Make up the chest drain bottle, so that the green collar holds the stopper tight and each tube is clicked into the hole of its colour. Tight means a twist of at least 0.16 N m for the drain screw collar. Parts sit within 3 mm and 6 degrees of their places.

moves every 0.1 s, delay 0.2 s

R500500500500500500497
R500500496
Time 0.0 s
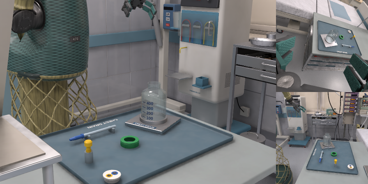C517 R504528645528557423411486457112e414417636

R499500490500500500497
R497500480
R496500469500501500497
R495500458500502499500
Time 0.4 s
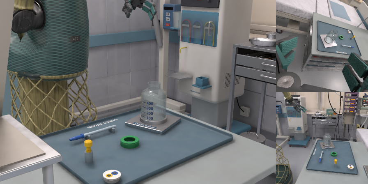C517 R503529641528557423411486457107e412417633

R494501450500503499500
R493502447500503499500
R493502446499503499495
R493502445499503499500
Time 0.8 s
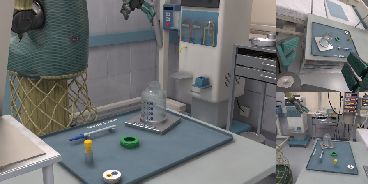C517 R501529621526557422409487461104e406419621

R494502446500504499497
R494503446500504498500
R494504445499504498500
R493504445499503499500
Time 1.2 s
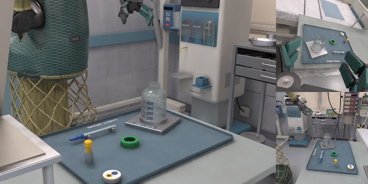C517 R498530597523556421407489465095e399422609

R493504446499503499495
R493505447499504499500
R494506446499504499500
R494507446500503499497
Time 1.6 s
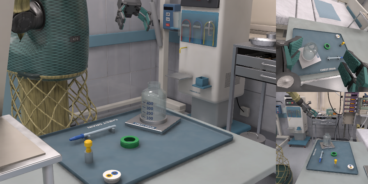C517 R496532573519555419405490471090e393426598

R494506446500503498495
R493507446499504498500
R494508447499504499497
R495509447499503499500
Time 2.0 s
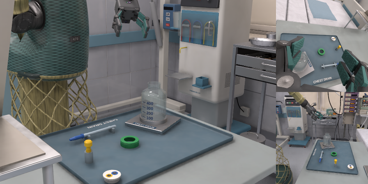C517 R493536550516555418403492476085e388432587

R494510447499503498500
R493511447499504498497
R494512447499504499495
R495513448500503499500
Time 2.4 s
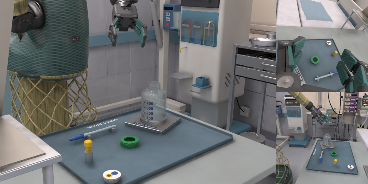C517 R490540526512554417402493481079e385439578

R495513448500503498500
R494515448499503498500
R494517449499504499500
R495519450499504499500
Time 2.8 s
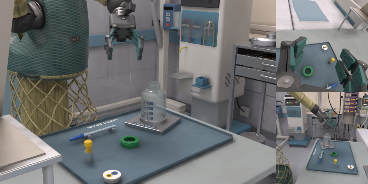C517 R488547504509554417401495486077e385448570

R496520451499503498500
R495522451499503498500e508524484
R494524452499503499500
R496527455500503499500
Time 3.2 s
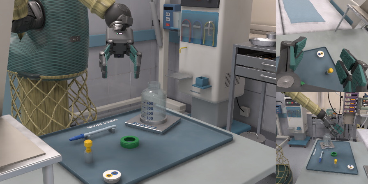C517 R485556482505554416400497492077e387458562

R496530456500503498500
R496534459499503498500
R497538463499503498500
R498542468499503499500
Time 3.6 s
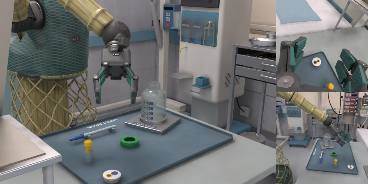C517 R483569462502554416400498497077e392471555

R499545474499503499500
R499544481
R500540487500501499500
R501531493
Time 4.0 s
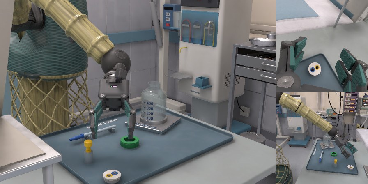C517 R482588450499553415400499501077e399487550

R502521498
R501511500e506506500
hold
hold
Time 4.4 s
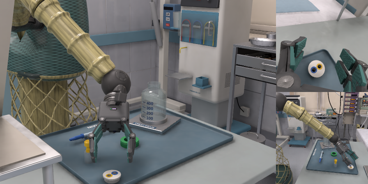C517 R482599448499553416400500502077e402495548

hold
R500500501500500500489
R500502501
R500505501500500500489
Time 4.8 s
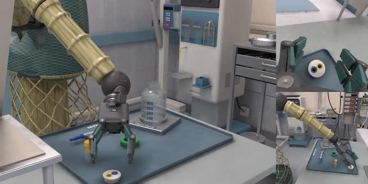C517 R482599448499553415400500501073e402495548

R500510501
R500514502
R500515502
R500513502
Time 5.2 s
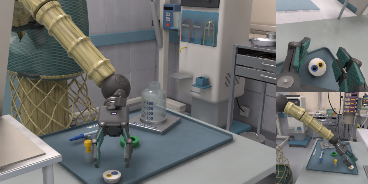C517 R482603448499554416400500501062e403497548

R500509501
R500505501
R500502501
hold
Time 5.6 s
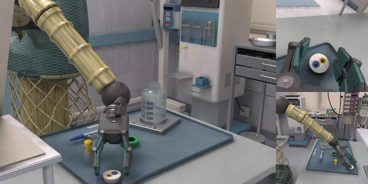C517 R482607448499553415400500501062e404500547

R500500501500500500460
R500499501500500500460
R500499500500500500460
R500499500500500500490
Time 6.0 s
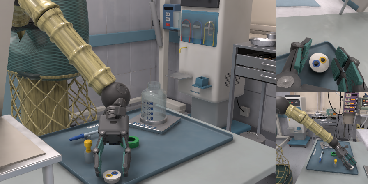C517 R482607449499553416400500501045e404500547

R500500501499500500490
R500499501499500500490
R500499501500500500500
hold
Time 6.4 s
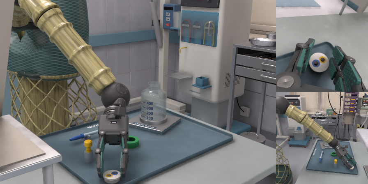C517 R482607448499553415400500501044e404500547

hold
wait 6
R501494502
R501487503
R502477507500498500500
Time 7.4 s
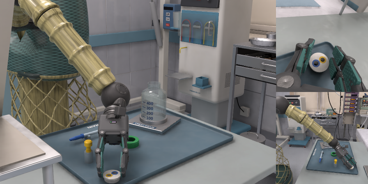C517 R482607449499553415400500501044e404499547

R504469512500496500500
R507463520500493500500
R509461526500490500500
R512463531500485500500
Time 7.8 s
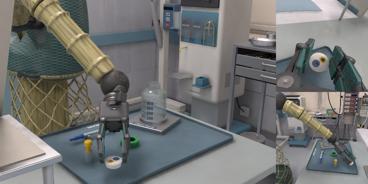C517 R483595454504553415400500495044e399489549

R513466535500482500500e474466508
R514471539500481500500
R515474541500480500500
R515477542500480500500
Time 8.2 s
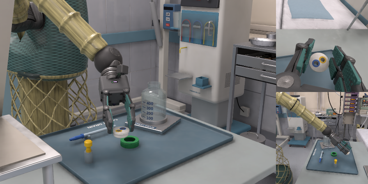C517 R488580469524553419404500471044e388475552

R515478543500480500500
R515480544500480500500
R516482545500480500500
R516484545500480500500e481489505
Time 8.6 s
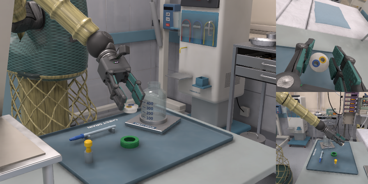C517 R494571487547553429416500445044e375468554

R517485546501480500500e482491504
R516488547501480500500e483494502
R516489547500480500500e485497501
R516491547500480500500
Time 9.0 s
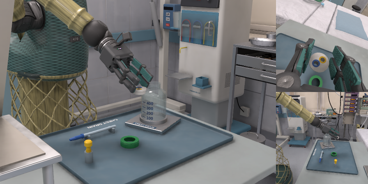C517 R501565507565553445435500424044e368463555

R517492547500480500500
R517496548500480500500
R516500548500482500500
R514505542500485500500
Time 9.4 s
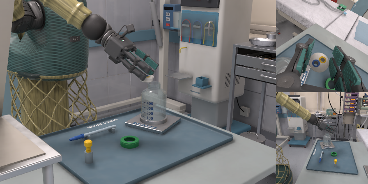C517 R507562527577553466460500409044e363464555

R512508535501489500500
R508509524501493500500
R505508515
R503504507
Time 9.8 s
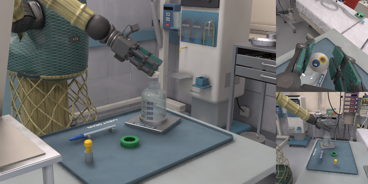C517 R512564542582554479475500403044e364467553

hold
hold
hold
hold
hold
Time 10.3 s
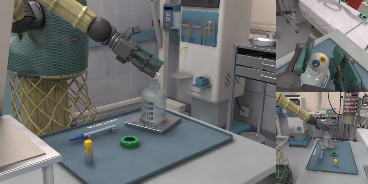C517 R513566543582553480476500403044e365468552

R500501500
hold
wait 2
R501502501
R501505502
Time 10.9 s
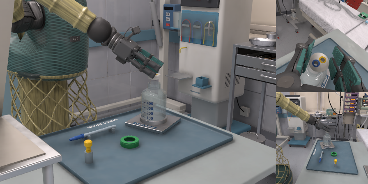C517 R513566543582553480476500403044e365469552

R501509502
R500511502
R500512501
R500511501e501510495
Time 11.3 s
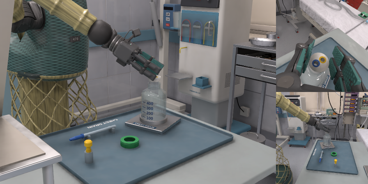C517 R513569544582553480476500403044e366472550

R501508501e501508496
R501505501e502504498
R500504501500499500500e502502499
hold
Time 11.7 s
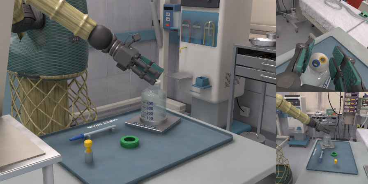C517 R513572544582553479476500403044e366475549

hold
R500502500500500501510
R500501501500500501511
R501499501
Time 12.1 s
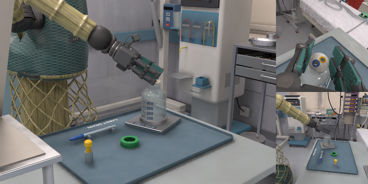C517 R513572544583553480476500403049e366475549

R500497501
R499493501
R498489501
hold
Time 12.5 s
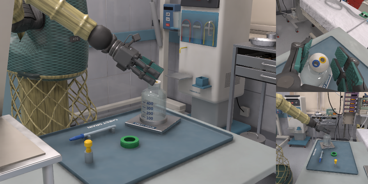C517 R513571544582553480476500403055e366473550

R500497501
R500500501
R500500500500500500467
hold
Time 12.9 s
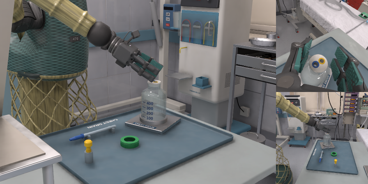C517 R513569544582553480476500403055e365472551

hold
hold
hold
R500503501
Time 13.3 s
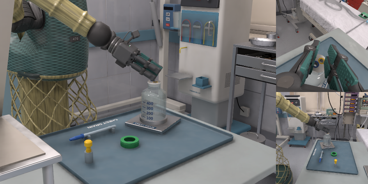C517 R512569544582553480476500403022e365472550

R500506501
R500509500
R500510500
R501514500
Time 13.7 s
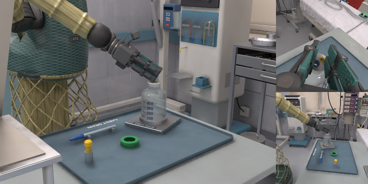C517 R512571545583553480476500403022e365473549

R501518500501500501500
R501518499
R501518499
hold
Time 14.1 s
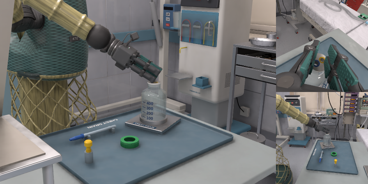C517 R512571545583551479476499403022e364476548

hold
R501512499501500503504
R501506498501500503512
R499498494501498504500
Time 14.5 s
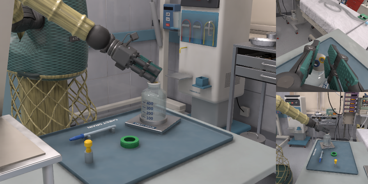C517 R512571545583552480476499403025e364476548

R497491489500496506509
R494488484498494508500
R491490481496491510508
R490499478496489513500
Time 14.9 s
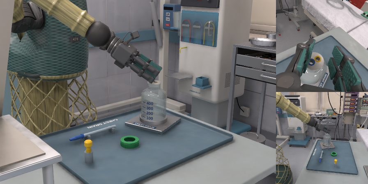C517 R511568540580557484482497402042e366466554

R489506476496488514507
R490510476496488514500
R489512476496487515508
R489513477496487515500
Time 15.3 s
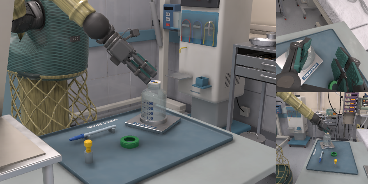C517 R506570530570571493501490401058e377453564

R489515478496488514508e533497511
R490517478496488514500e532503507
R490518478496487515507e533506506
R491518479496487514500e533508505
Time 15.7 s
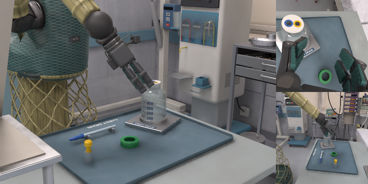C517 R501576520555584501522486403074e391451569

R491518481496488514500e533511504
R491519481496488514500
R491521482495487514500
R491522482495487514500
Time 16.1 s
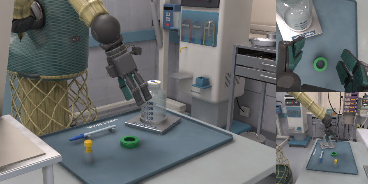C517 R497585510533594505546488412081e405456570

R493523484496488514500
R493525486496488514500
R494527488496488513500
R495526491496489511500
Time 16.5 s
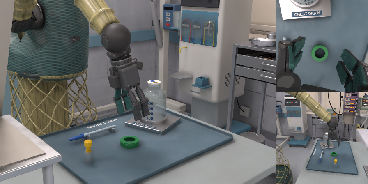C517 R494593504515599504561494421081e418464571

R497524494497492509500
R498519496498495506500
R498514498498497504500
R499506499
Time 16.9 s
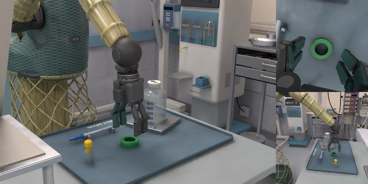C517 R492604500501600501571500430081e428473571

hold
hold
hold
R501503500500500500491
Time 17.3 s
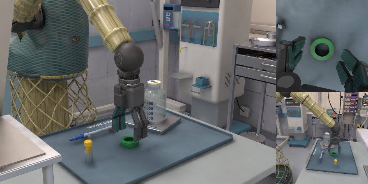C517 R492605500500600500572500431081e429474572

R501507501
R500512501
R500514501
R500511501
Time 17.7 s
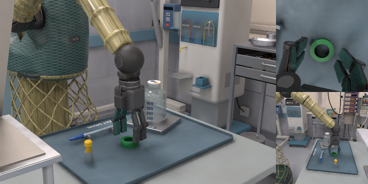C517 R492608500500600500572500431072e430476571

R500507501
R500503501
hold
R500500500500500500460
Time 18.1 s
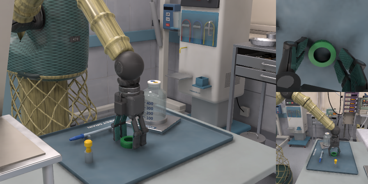C517 R492612500500600500572500431072e431478571

R500500500500500500460
R500500500500500500460
R500500501500500500460
R500500501500500500490
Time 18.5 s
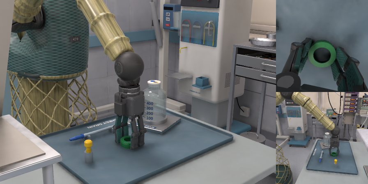C517 R492612500500600500572500431055e431478571

R500500500500500500490
R500500500500500500490
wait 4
R501495501
R501489501e494493500
R502478503500498500500e492486502
R502469506500495500500e492480506
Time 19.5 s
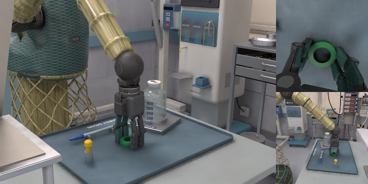C517 R492611500500600500572500431055e430477571

R505459511500491500500
R508455517500489500500
R511454522500486500500
R513456526501484500500
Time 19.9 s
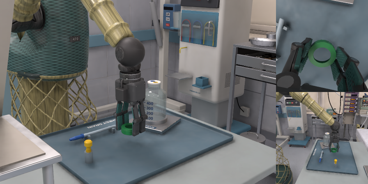C517 R494597504500600500578500438055e426466575

R515460530501483501500
R516463533500483501500
R519467537500483500500
R520471540501483500500e495480516
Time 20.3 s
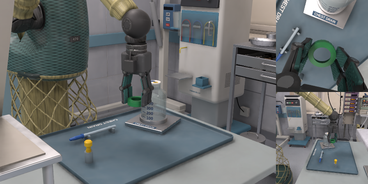C517 R500577517500600499592500461055e424454583

R520480541501484500500e498485514
R520488540501485500500e502488515
R518496536500487500500e505493513
R515502530500490500500
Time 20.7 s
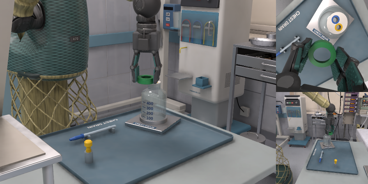C517 R507568533500600500598500482055e423446591

R510506520501494500500
R505507510501497500500
R502505505
hold
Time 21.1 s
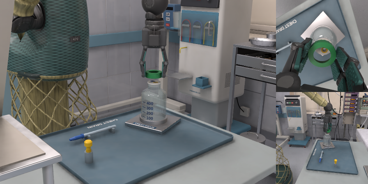C517 R513569544500600500600500495055e426446594

hold
hold
R500502499
R500504499
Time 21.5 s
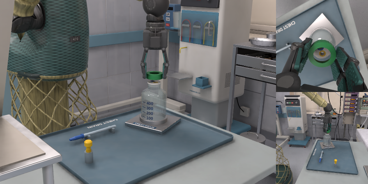C517 R513570544500600500600500495055e426446594

R499506499
R499508499
R500509500
R500509500
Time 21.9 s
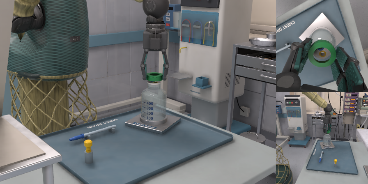C517 R513572544500600500600500495055e426447593

R500506500
R500504500499503500500
R500504500500523500500
R500504500500544500500e518497521
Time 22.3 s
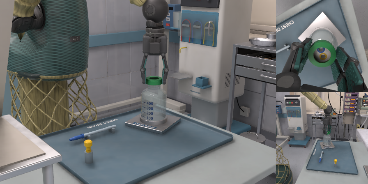C517 R513574544500600500600500494055e428448593

R500505500499554500500e523497527
R500505500499555500500
R501505500500556501500
R501505500500557501500
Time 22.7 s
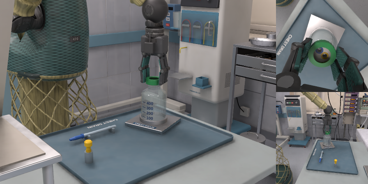C517 R513574544500600500578500437055e436446603

R501505500500556501500
R501505500500556501500e527508529
R501505500500556501500e526511527
R501505500500552501500e525512525
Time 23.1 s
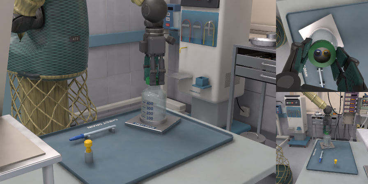C517 R513574544501600500505500400055e446448617

R501505499500533501500
R501505499500513501500
hold
hold
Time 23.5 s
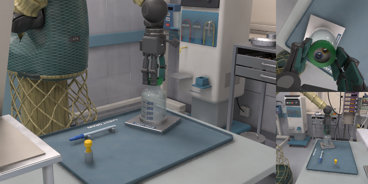C517 R513574544500600500448500414055e452450624

R501503499500500501510
R501501499500500500513
R501500500500500500500
R500498501500496500500
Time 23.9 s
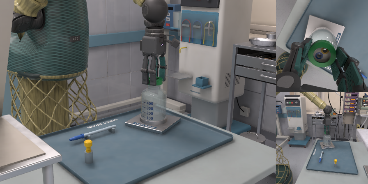C517 R513575544500600500448500415063e453451624

R499498501500477500500
R500499500500456500500
R500500499500447500500
R500500499500445500500
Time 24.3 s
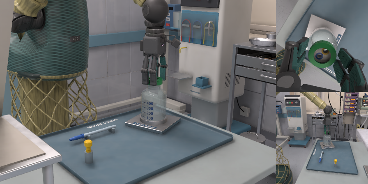C517 R513574544500600500469500405068e449449620

R500499500500445500500e473494468
R500499501500445499500
R499499500501444499500
R499500500500445500500
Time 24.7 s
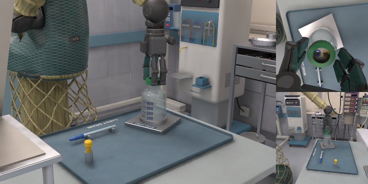C517 R513574544500600499549500413068e438446607

R500500500500445500500
R501500501500445500500e475506468
R500499500500445500500
R499499499500445500500
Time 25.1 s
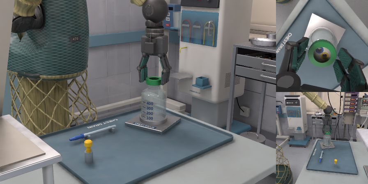C517 R513574544500600500599500488068e428447594

R500499500500445500500
R501500501500445500500e477515470
R500500500501445500500
R499500499501445500500
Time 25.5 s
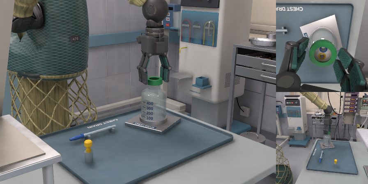C517 R513574544500600499583501556068e419452581

R500500500500445500500
R501500501500444499500e482518476
R500500501500445500500
R499500500500445500500e484520478
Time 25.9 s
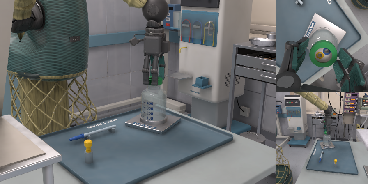C517 R513574544500600500514500599068e411459570

R500500500500445500500
R500500500500445500500
R500500501500445500500e488519483
R500500500500444500500
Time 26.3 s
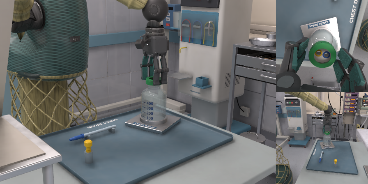C517 R513574544500600500429500571068e405467562

R500500500501445500500
R500500500501446500500e491519487
R500500501500446500500
R500500501500447500500e492517489
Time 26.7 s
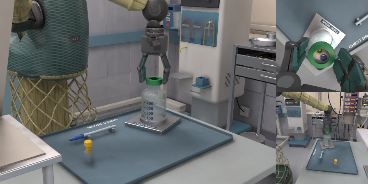C517 R513574544500600500400500505068e401475556

R500500500500447500500
R500500500500447500500
R500500501500447500500e494515492
R500499501500448499500e492521489
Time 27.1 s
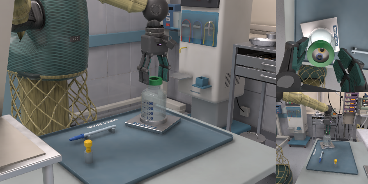C517 R513574544500600500426500432068e398482552

R500500500500463500500e494521490
R500500499500484500500
hold
R501499501500500500460
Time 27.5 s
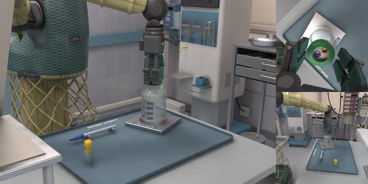C517 R513574543500600500481500402068e396489548

R500500501500500500460
R500500501500500500460
R499501498500501500460
R499501497500501500490
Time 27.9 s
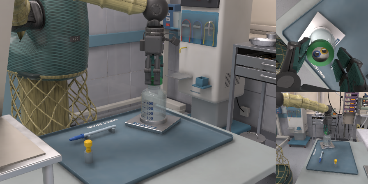C517 R513574544500600500481500402055e396489548

R499502498499516500490
R499502498499537500490
R499502498500550500500e504487506
R499502498500553501500
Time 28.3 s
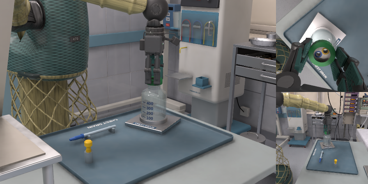C517 R513574544500600500465500406055e396486549

R499502498500554501500e505487507
R499502498500554501500
R499502498500554501500
R499502498500555500500e505485509
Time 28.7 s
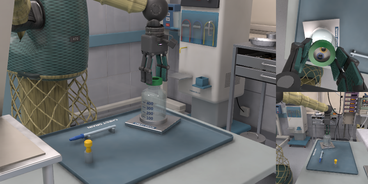C517 R513574544500600500406500466055e398481552

R499502498499555501500
R499502498500555501500e509483512
R500502498500556501500
R500502498500557501500e511482514
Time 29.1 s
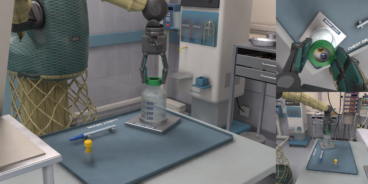C517 R513574544501600500406500535055e401474557

R500502498500557501500
R500502498500556501500e513482517
R500502498500557501500
R500502498500557501500e516483519
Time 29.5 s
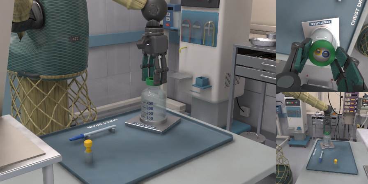C517 R513574544501600500462500593055e405465564

R500502498500557501500
R500502498501556501500
R500502499501556501500e518484523
R500503499500557500500
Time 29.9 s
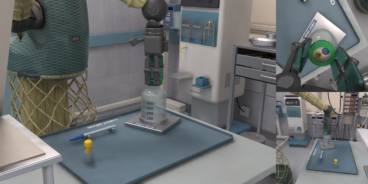C517 R513574544500600500543500590055e412457573

R500503499500557500500e520486525
R500503499500556501500
R500503499500557501500
R500503499500557501500e523490528
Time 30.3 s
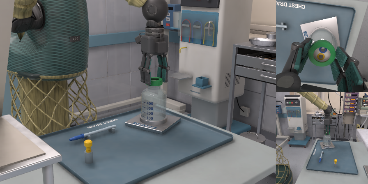C517 R513574544500600500598500519055e420451583

R500503499499557501500
R500503499499556501500
R500503499500557501500e526496531
R500503499500557501500
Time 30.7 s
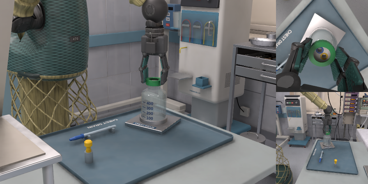C517 R513574544501600500586500449055e430447596

R500504499500557501500
R500504500500556502500e528504530
R500504500501556502500
R500504500501557501500
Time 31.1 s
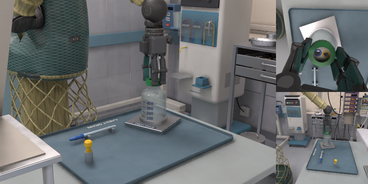C517 R513574544501600500520499402055e440446609

R500504500500549501500
R500504500500527501500
hold
hold
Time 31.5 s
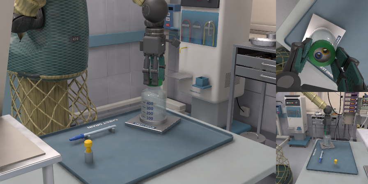C517 R513574544500600500450500413055e449449619

R500502500500501500510
R500501500500501500513
hold
R500498500500496500500
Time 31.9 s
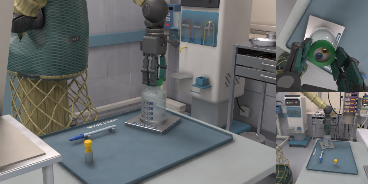C517 R513575544500600500448500415066e449449620

R500498500500477500500e488496486
R500499500500456500500
R499500499500447500500
R499500499500445500500e474496469
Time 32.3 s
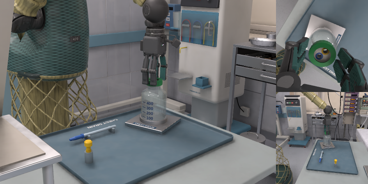C517 R513574544500600500469500405068e445447614

R500499501500445499500
R500499500500444499500
R500500500500445500500
R501500500500445500500e476506468
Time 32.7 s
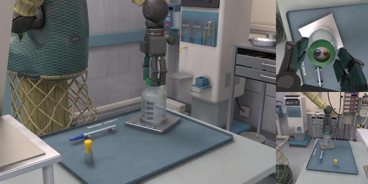C517 R513574544500600500548500413068e434446602

R501500500501445500500
R499499500501445500500
R499499500500445500500e477510471
R500500501500445500500
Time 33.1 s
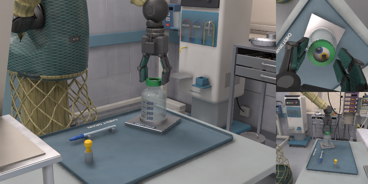C517 R513574544500600500597500477068e424449588

R500500500500445500500
R500500500500445499500e479516473
R500500500500445499500
R500500500500445500500
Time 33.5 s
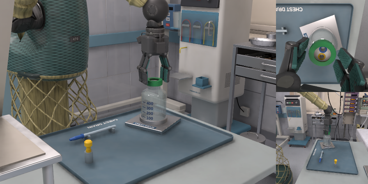C517 R513574544500600500582500557068e415455577

R500499500500445500500e483519476
R500500501500445500500
R500500500500445500500
R500500500500445500500e487520481
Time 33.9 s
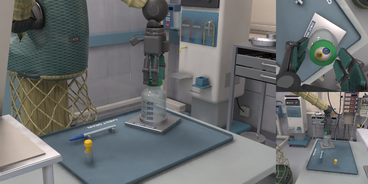C517 R513574544500600500514500599068e408463567

R500500500500444500500
R500500500500445500500
R500500501500445500500e490520485
R500500501500445500500
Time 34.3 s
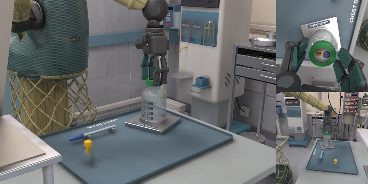C517 R513574544500600500437500577068e403470559

R500500500500446500500
R500500500500446500500e493517489
R500500501500447500500
R500500500500448500500e494517490
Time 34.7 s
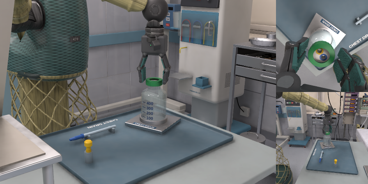C517 R513574544500600500400500506068e399478554

R500500500500447500500
R500500500500447500500
R500500501500448500500e495514493
R500500501500447500500e494524489
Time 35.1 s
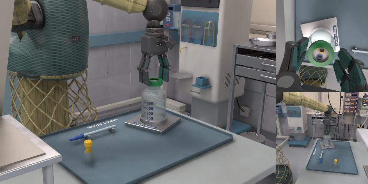C517 R513574544500600500425500434068e397484550

R500500500500461500500e493527488
R500500499500483500500
R500500500500496500500
R501499502500500500460
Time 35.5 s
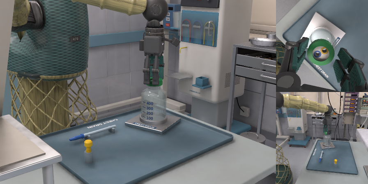C517 R513575543500600500480500402068e395493546

R501499502500500500460
R500500500500500500460
R499501497500501500460
R499501497500501500490
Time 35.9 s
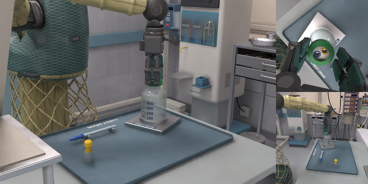C517 R513574545500600500481500402055e395493547

R499501497500514500490
R499501498500535500490e501495502
R499501498500549500500
R499501498500553500500e503489505
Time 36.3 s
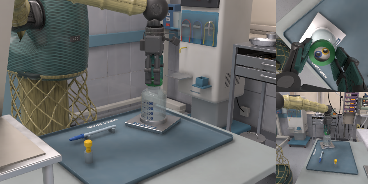C517 R513574544500600500458500409055e395492547

R499501498500554500500
R499502498500554500500e505487506
R499502498500554500500
R499502498500554500500e504488506
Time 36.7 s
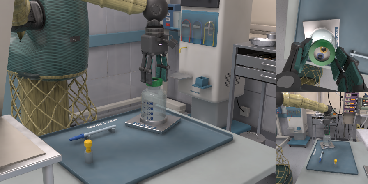C517 R513574544500600500410500456055e397486550

R499502498500554500500
R499502498500554500500e505486508
R499502498500554501500
R500502498500555501500e507484510
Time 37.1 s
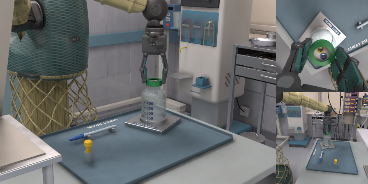C517 R513574544500600500405500533055e399480553

R500502498500556501500
R500502498500557501500e509483512
R500502498500557501500
R500502498500557501500e511483514
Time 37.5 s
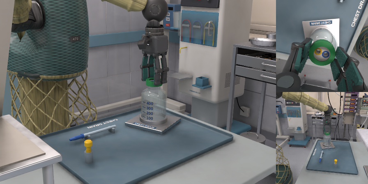C517 R513574544501600500459500591055e402473558

R500502498500556501500
R500502498500556500500
R500502498500557500500e514482518
R500502498500557500500
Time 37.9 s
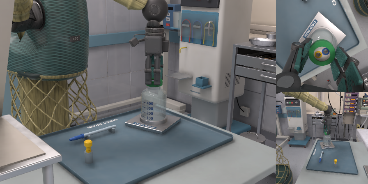C517 R513574544500600500539500592055e407464565

R500502498500557500500e516483521
R500502499500557500500
R500502499500557500500e519484524
R500502499500556501500
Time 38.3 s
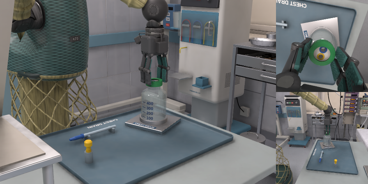C517 R513574544500600500594500533055e413457574

R500502499500556501500e521486526
R500503499500556501500
R500503499500557501500e524489529
R500503499500557501500
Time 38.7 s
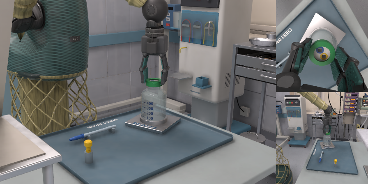C517 R513574544500600500588500453055e421451584

R500503499500556501500e526493530
R500503499500556502500
R500503500500557502500e527498530
R500503500500557501500
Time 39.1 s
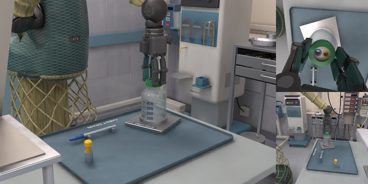C517 R513574544501600500525500403055e431447598

R500503500500551501500
R500503500500530501500
R500503500500511500500
hold
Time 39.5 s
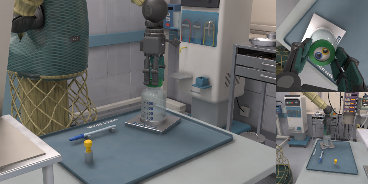C517 R513574544500600500451500413055e440446608

hold
R500502500500500500510
R500501500500500500513e504501503
R500500500e504501504
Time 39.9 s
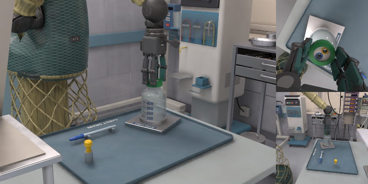C517 R513574544500600500448500415055e440446609

R500498500500496500500
R500498500500477500500
R500499500500457500500
R499501499500447500500e476501470
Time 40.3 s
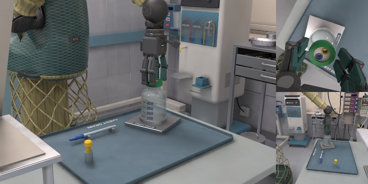C517 R513574544500600500454500411068e439446608

R499500500500445500500
R500499500500445500500e474504468
R501499500500444500500
R500500500501445500500
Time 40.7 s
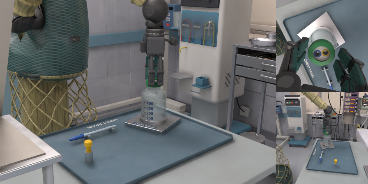C517 R513575544500600500530500404068e429447595

R500500500501445500500e476511470
R500500500500445499500
R500500500500445499500e477514471
R500499500500445500500
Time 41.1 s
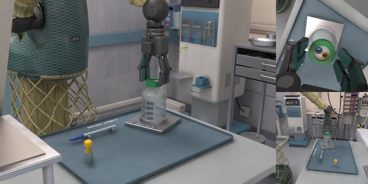C517 R513575544500600500591500458068e420452582

R500499500500444500500
R500500500500445500500e482518475
R500500500500445500500
R499500500500445500500e484520478
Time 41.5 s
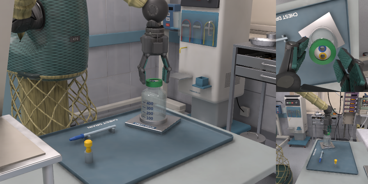C517 R513574544500600500588500547068e411458571

R500500501500445500500
R500500501500445500500e487520481
R500500500500444500500
R500500500500445500500e489520483
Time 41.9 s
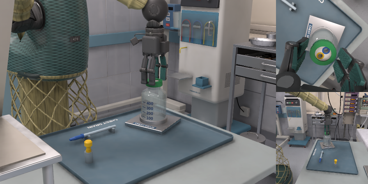C517 R513574544500600500534500594068e405467563

R501500500500444500500
R500500500500445500500
R500500501500445500500e491519487
R500500501500445500500
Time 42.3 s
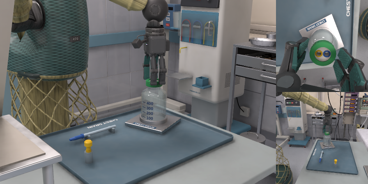C517 R513574544500600500454500589068e401474557

R499501500500447500500
R500500500500448500500e494516491
R501499501500448500500
R500500500500447500500e495516492
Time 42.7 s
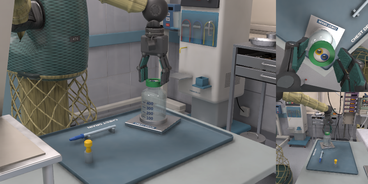C517 R513575544500600500404500528068e398481552

R500500500500447500500
R500500500500447500500e496515493
R500499501500447500500
R500500501500447500500e496513494
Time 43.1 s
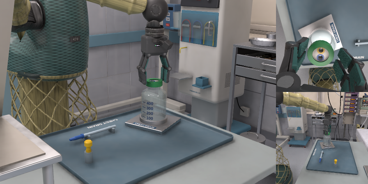C517 R513574544500600500413500451068e396488549

R500500500500448500500e494527489
R500501500500459500500e495533488
R500501499500480500500
hold
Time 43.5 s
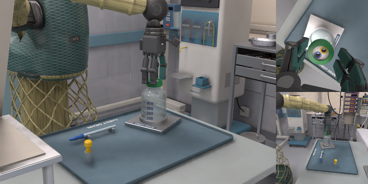C517 R513574544500600500471500404068e394498545

hold
R500500502500500500460
R500501500500500500460
R500500500500500500460
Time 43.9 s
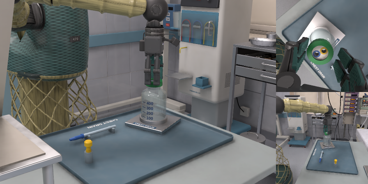C517 R513574544500600500481500402065e394499545

R499501497500501500490
R499502497500513500490e501500500
R499502497499533501490e501498501
R499503497499548501490
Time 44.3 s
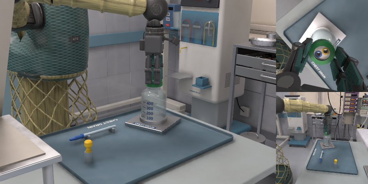C517 R513574544500600501479501402053e394498545

R499503497500554500500e501490503
R499503497500555500500e501491503
R499503497500555500500
R499503497500555500500e503489504
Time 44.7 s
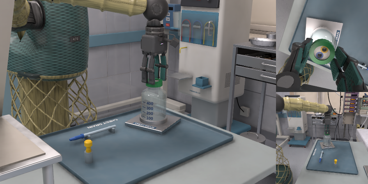C517 R513574544500600500422500438053e395495546

R499503497499554500500e502491503
R499503497499554500500
R499503497500555500500e503488505
R499503497500555500500
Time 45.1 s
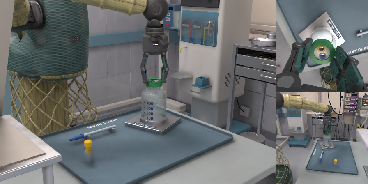C517 R513574544500600500401500512053e396490548

R499503497500554501500e504488506
R499503498499554501500
R499503498499554501500e505487507
R499503498500555501500
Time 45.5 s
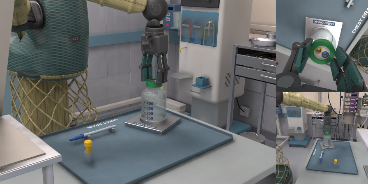C517 R513574544501600501440500580053e397484551

R499503498500555501500e506486509
R499503498500549501500
R499503498500541501500
R499503498500532500500e505492505
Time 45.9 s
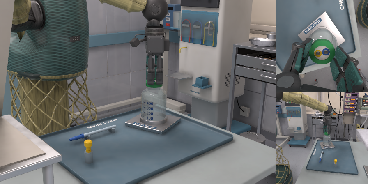C517 R513574544500600500514500599053e399478554

R499503498500525500500
R499503498500517500500
R499503498500509500500
hold
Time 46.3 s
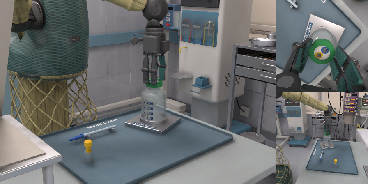C517 R513574544500600500552500585053e401474556

hold
R500502498500503500500
R500500498500501500517
R500500498500500500500
hold
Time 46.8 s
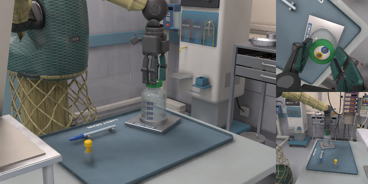C517 R513574544500600500552500585055e401474556

hold
R500498501
R499494500
R496489498500499500494
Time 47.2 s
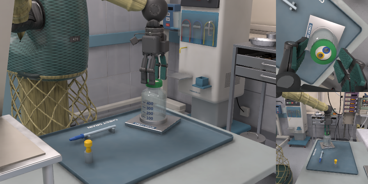C517 R513574544500600500553500585070e401474556

R490485494500497499500e484497496
R483484490500494498491e475499493
R474487483500489497500e465501490
R468492480501485496497e458504488
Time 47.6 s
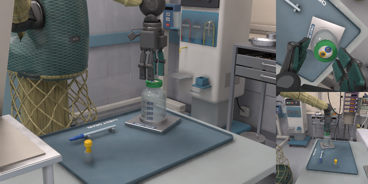C517 R509568541502600500549499587061e394473555

R465498478501483496500e455509486
R463504477500482496496e454515485
R464508477500482495500
R464511477500482495497
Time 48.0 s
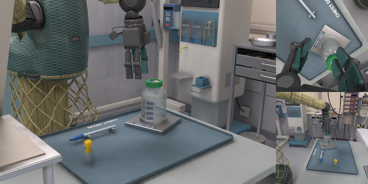C517 R494567532508600501525496597053e375476549

R464512478500481495500
R465513479500481496497e459524491
R465514478500482496500e460526492
R465516478501482495500e462526494
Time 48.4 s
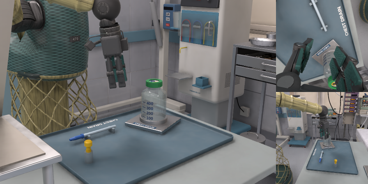C517 R479572522515599505497495600047e357485544

R466518479501481495500e466526495
R467520480500481495500
R469522481500482495500
R470525482500482495500
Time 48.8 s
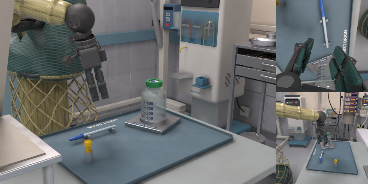C517 R464580512520597511469496595047e341496542

R473528483500482496500
R475531485500483496500
R481532488500486497500e489523498
R485530491500489497500
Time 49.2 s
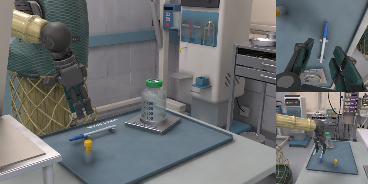C517 R452592504523596517445498584047e333506541

R491523495500493498500
R496514498
R499507500499499500500
hold
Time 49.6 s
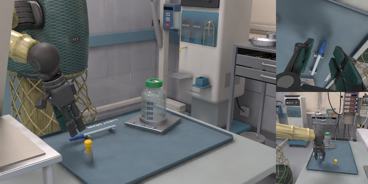C517 R448603501524595520436500577047e331512541

hold
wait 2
R501498501
R501498502
hold
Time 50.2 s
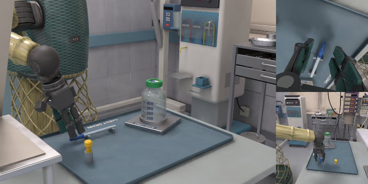C517 R447603501524595520436500577047e331512540

hold
hold
R500502500500500500483
R501505501500501500481
R502509502
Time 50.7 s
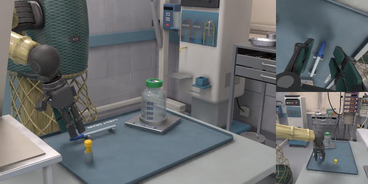C517 R448603501524595520436500577047e331512540

R502511502
R501512502
R501512502
R500509501
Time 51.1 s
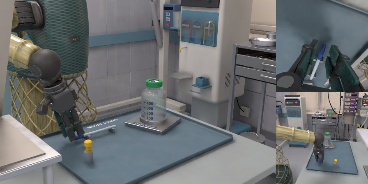C517 R448607502524595520436500577028e332513540

R500505500
hold
R501500501
R501499501500500500472
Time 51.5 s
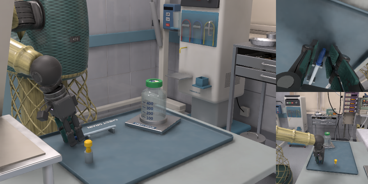C517 R448611502524595520436500577028e333514540

hold
hold
hold
hold
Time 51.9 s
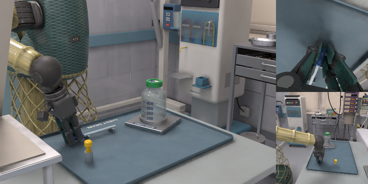C517 R448611502524595520436500577011e333514540

hold
R500496501
R500490501499500500500
R501481501496498501500e495494502
R502473502494496502500
R504466503491494502500
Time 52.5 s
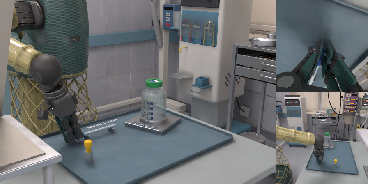C517 R448608502524595519436501577011e332513540

R506461504488492503500
R507461505486491503500
R508463506485491504500e499480505
R510465508484490504500
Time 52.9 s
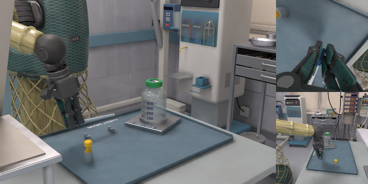C517 R450593503519598506429510569011e330504542

R513465509484490504500
R515465510484490504500
R515467511484490504500e509480504
R517468512484490503500
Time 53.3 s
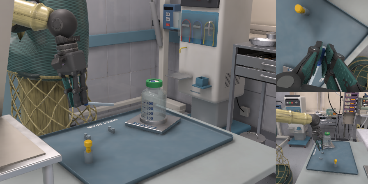C517 R455578506515598485419521554011e332494544

R518469513485490503500
R519471514485490504500
R521471515484490504500e516479505
R522471516484490503500
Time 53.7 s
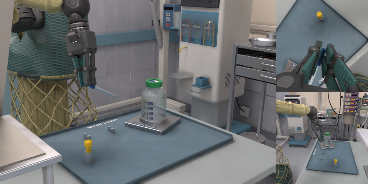C517 R461565511515593465411527535011e337485547

R521472516484490503500
R522474516484490504500
R524475517484490504500e521480507
R525476518484490503500e521482507
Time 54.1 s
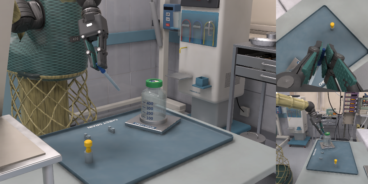C517 R470553518517583446405529515011e345475550

R524477518484490503500e522481508
R525478519485490503500e524480509
R526479519485490503500e525481510
R527480520484490504500e526482510
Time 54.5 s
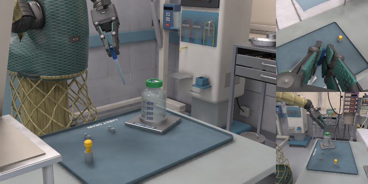C517 R481543525522569431403525494011e355467553

R527481520484490504500e527483510
R527483520484490503500e527485510
R528485521484490503500e528486511
R529489522485490503500e531488512
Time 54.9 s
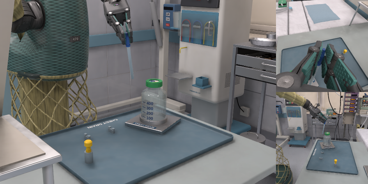C517 R492534534530553421405516474011e366460558

R530492522486491503500e532489511
R528497521488492502500e531493510
R523502518491494502500e528497508
R516505512495496501500
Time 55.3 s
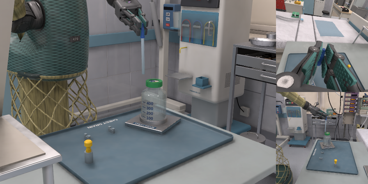C517 R506530544541535416409504458011e380455563

R510505507497498500500
R504503504
hold
R500500500
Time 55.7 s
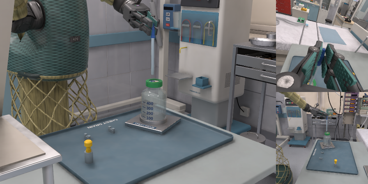C517 R511532548544530415411500454011e386455564

hold
hold
hold
hold
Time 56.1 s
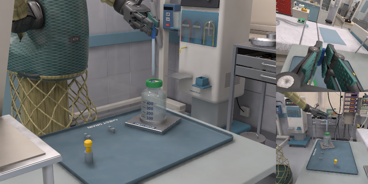C517 R511532548544530415411501454011e386455564

hold
R500500500
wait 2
R500504501
R500509501
R500514502
R500516502e506508495
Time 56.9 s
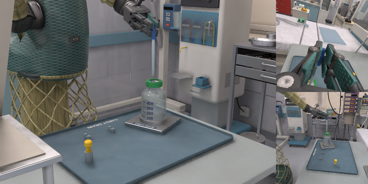C517 R511534548544530415411501454011e387455564

R500513501e505508495
R500508500e503505497
hold
R500501501
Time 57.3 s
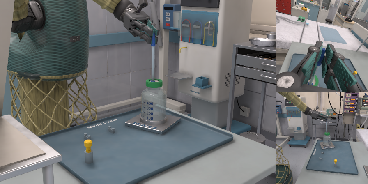C517 R511539548544530415411501454011e389458563

hold
hold
R500507501
R500516501
R500529500e513515494
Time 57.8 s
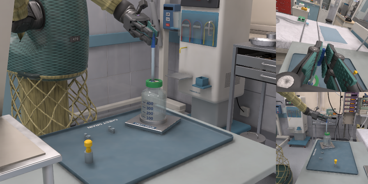C517 R511540548544530415411501454011e390459562

R501538500e516521491
R500544500e519524490
R500544500e519524491
R500538501e517522493
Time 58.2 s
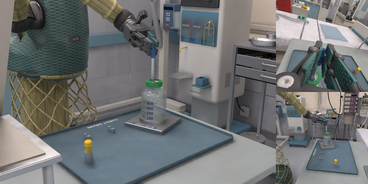C517 R511553548544530415411501454011e397467559

R500531501e513518495
R500523500e510514496
R500517500e507511497
R500515500e506509498
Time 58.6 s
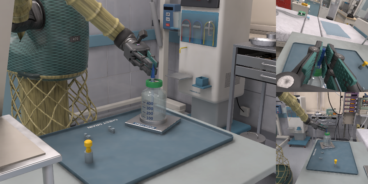C517 R511569549544530415411500454011e403475557

R500518500e504509497
Re501507497
hold
hold
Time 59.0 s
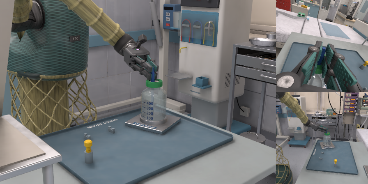C517 R511570549544527414411501454011e405476557

hold
R500509499
R500502499
R500499500
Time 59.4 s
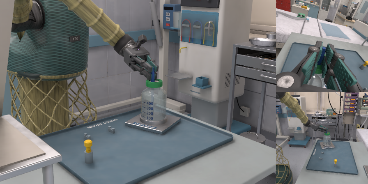C517 R511570549544527414411501454011e404476557

R500498500
hold
hold
R500498500501500500531
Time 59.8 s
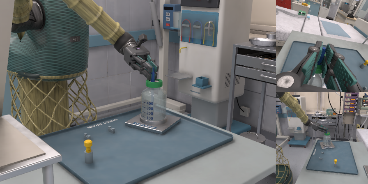C517 R511570549544530415411500454011e403474557

hold
hold
hold
hold
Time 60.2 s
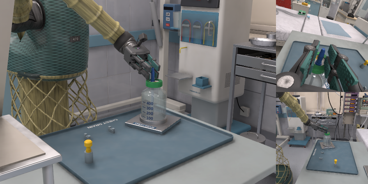C517 R511569548544530415411501454042e403474557

hold
R499499503
R496498508e499499500
R492495515500500501503e498497501
R486491522500500501503e495492503
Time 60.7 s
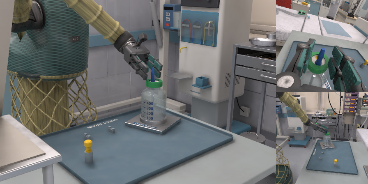C517 R510569549544531416411501454042e402474557

R479487523501500500500e489488503
R471484521502500501500e479485502
R467483510502500502500e468485499
R465485495503500502500e457488496
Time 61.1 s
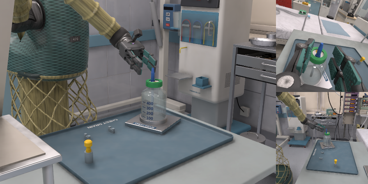C517 R503565558544532416411501454045e397469558

R467488478504500502503e448492493
R469491465504500502500e444498492
R473496458503500502500e446503492
R476499454503500502500e450506493
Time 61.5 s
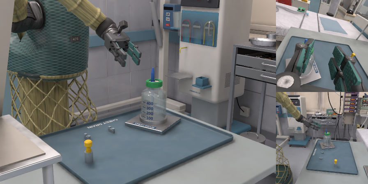C517 R489559553543537418411500454048e376465555

R480501452504500502500e455509494
R482503451504500502500e460511494
R483506452503500502504e466512495
R485507451503500502500e471512496
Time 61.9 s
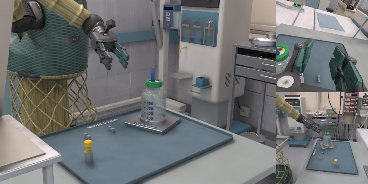C517 R479559533542543420411500453048e356469552

R486509452503500501500e475512497
R486510452503500501500e479511497
R487512452503500502500e484511496
R488515453504500502500e489511496
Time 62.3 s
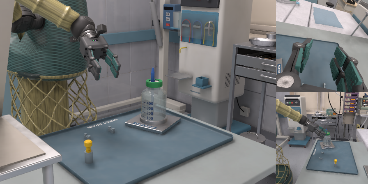C517 R473562512541547422412500453052e345474550

R489519455504500502500e493512495
R489522456503500502500e498514494
R491525459503500502500
R492530463503499502500
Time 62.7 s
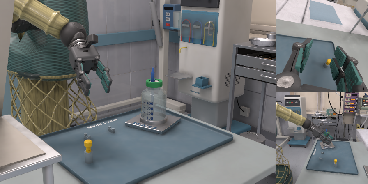C517 R468570491540553425412500453052e342479548

R494533470502499501500
R495532478502500501500e508520491
R497526486
R499518493
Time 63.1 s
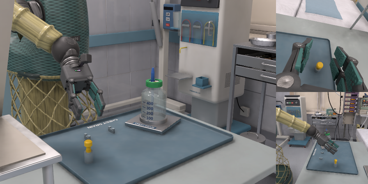C517 R465583476539557428412500453052e345486545

R500511498
R500504501
hold
hold
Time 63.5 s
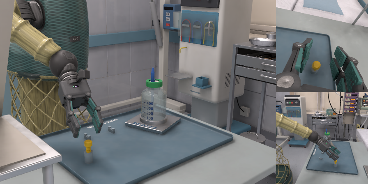C517 R464590472539558428412500453052e346489544

hold
R501502501500500500490
R501506501500500500488
R501511501
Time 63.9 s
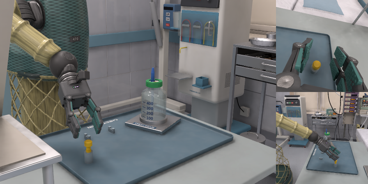C517 R464590473539558428412500453047e347490543

R501515500
R501515500
R501514501
R501510501
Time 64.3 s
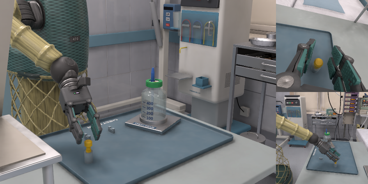C517 R464596473539558428412500453040e349493542

R500506501
R500502501
hold
R501499501500500500460
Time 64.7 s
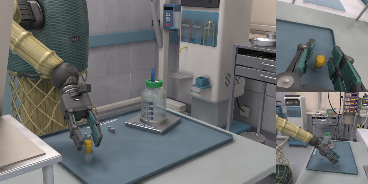C517 R464600473539558428412500453040e349495541

hold
hold
hold
hold
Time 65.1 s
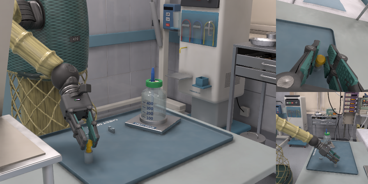C517 R465600473539558428412500453020e349495542

hold
R500496500
R500492500
R500485501e495493503
R502477503e494489504
R505468506
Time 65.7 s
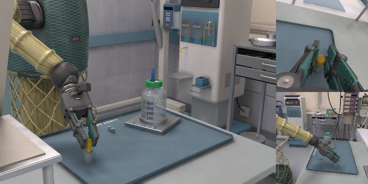C517 R464597473539558428412500453020e348493542

R509462511
R514460518
R519460523500499500500e506475510
R524463528e509476510
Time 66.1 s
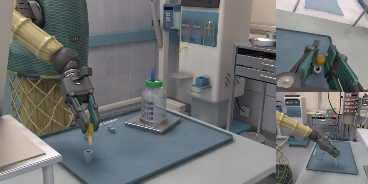C517 R467584476539557428412500453020e348483546

R527467533500499500500e514476510
R530472536500498501500e519476510
R531475538e522478510
R532478540501498500500e523481509
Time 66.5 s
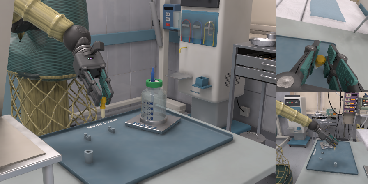C517 R479567491540558429413500451020e353473550

R532480540e525481510
R532483541500499500500e527483510
R533485542500499500500e529484510
R533487542500498500500e530486510
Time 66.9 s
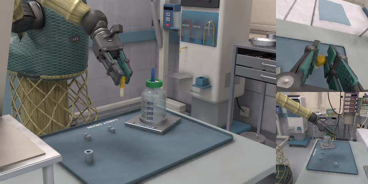C517 R490559506541558430414500449020e364465554

R532490543e531487511
R531494544500498500500e532489511
R530497542e532491511
R525502538e530495509
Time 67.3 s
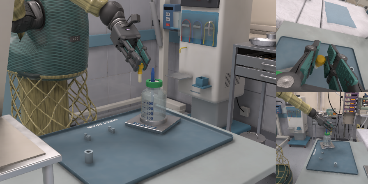C517 R504555524543558431415500447020e378459559

R519506532500499500500e525498507
R512507523e517500504
R507505514
R503503507
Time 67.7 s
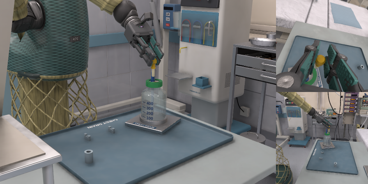C517 R514556539544558431416500446020e389458563

hold
hold
hold
R500504500
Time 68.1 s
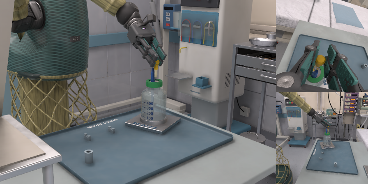C517 R515557542544558431416500446020e390458563

R500508500
R500512500
R500514500
R500512500
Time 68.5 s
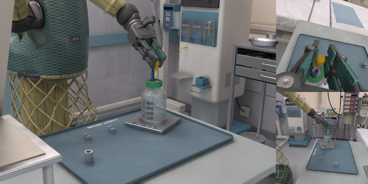C517 R515559542544558431416500446020e391459562

R500507500
R500503500
hold
hold
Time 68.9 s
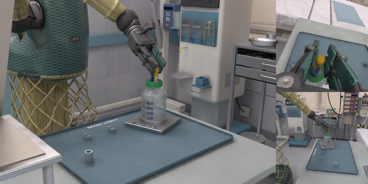C517 R514564542544558431416500446020e393461562

R500503501e499505497
R500506501
R500510500
R500512500
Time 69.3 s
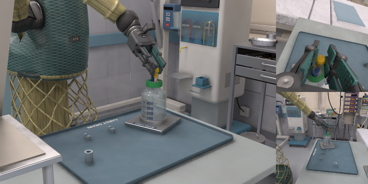C517 R514565542544558431416500446020e393462561

R500513500
R500513500
R500515500
R500517500
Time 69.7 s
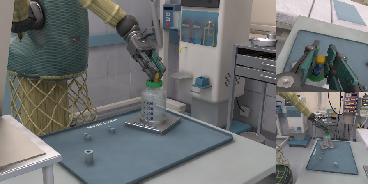C517 R514568542544557431416500446020e395464560

R500517499
hold
hold
hold
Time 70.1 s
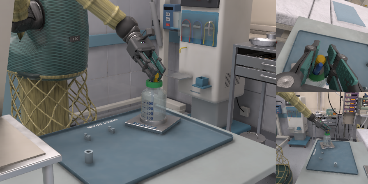C517 R514569542545556430416500446020e395465560

R500508499e499505496
R500502499e497501498
R500500499
R500498500
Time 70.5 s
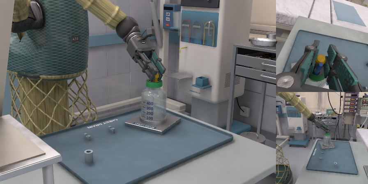C517 R514569542544557431416500446020e394465560

hold
hold
R500499500500500500526
R500498500500500500540
R500495501500500500540
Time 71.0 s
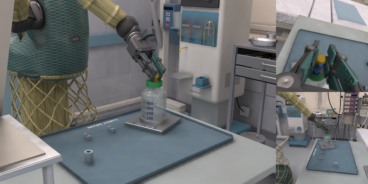C517 R514569542544558431416500446020e394464560

R499489502500500500540
R496480507500500500528
R493473512500500500537e486483507
R489468518e482481509
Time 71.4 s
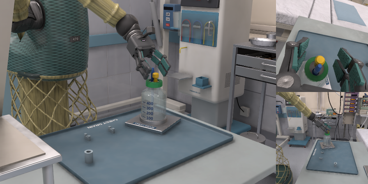C517 R514566542544558431416500446086e392461562

R486467523e480478511
R484472526e482479512
R485478525e486482511
R489486519e490488507
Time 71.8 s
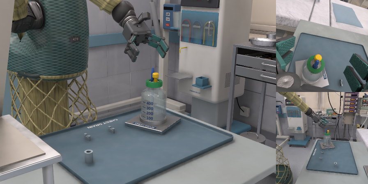C517 R509552550545557431416500446112e384452566

R494491512
R497497505
hold
hold
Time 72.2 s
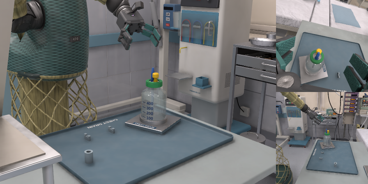C517 R504546557544558431416500446112e381449568

hold
hold
hold
hold
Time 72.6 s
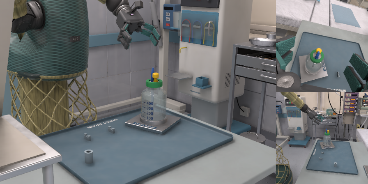C517 R504546557544558431416500446112e381449568

hold
hold
hold
hold
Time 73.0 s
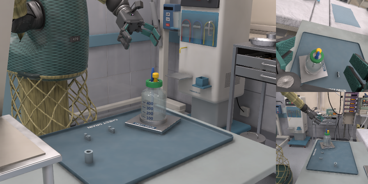C517 R504546557544558431416500446112e381449568

done
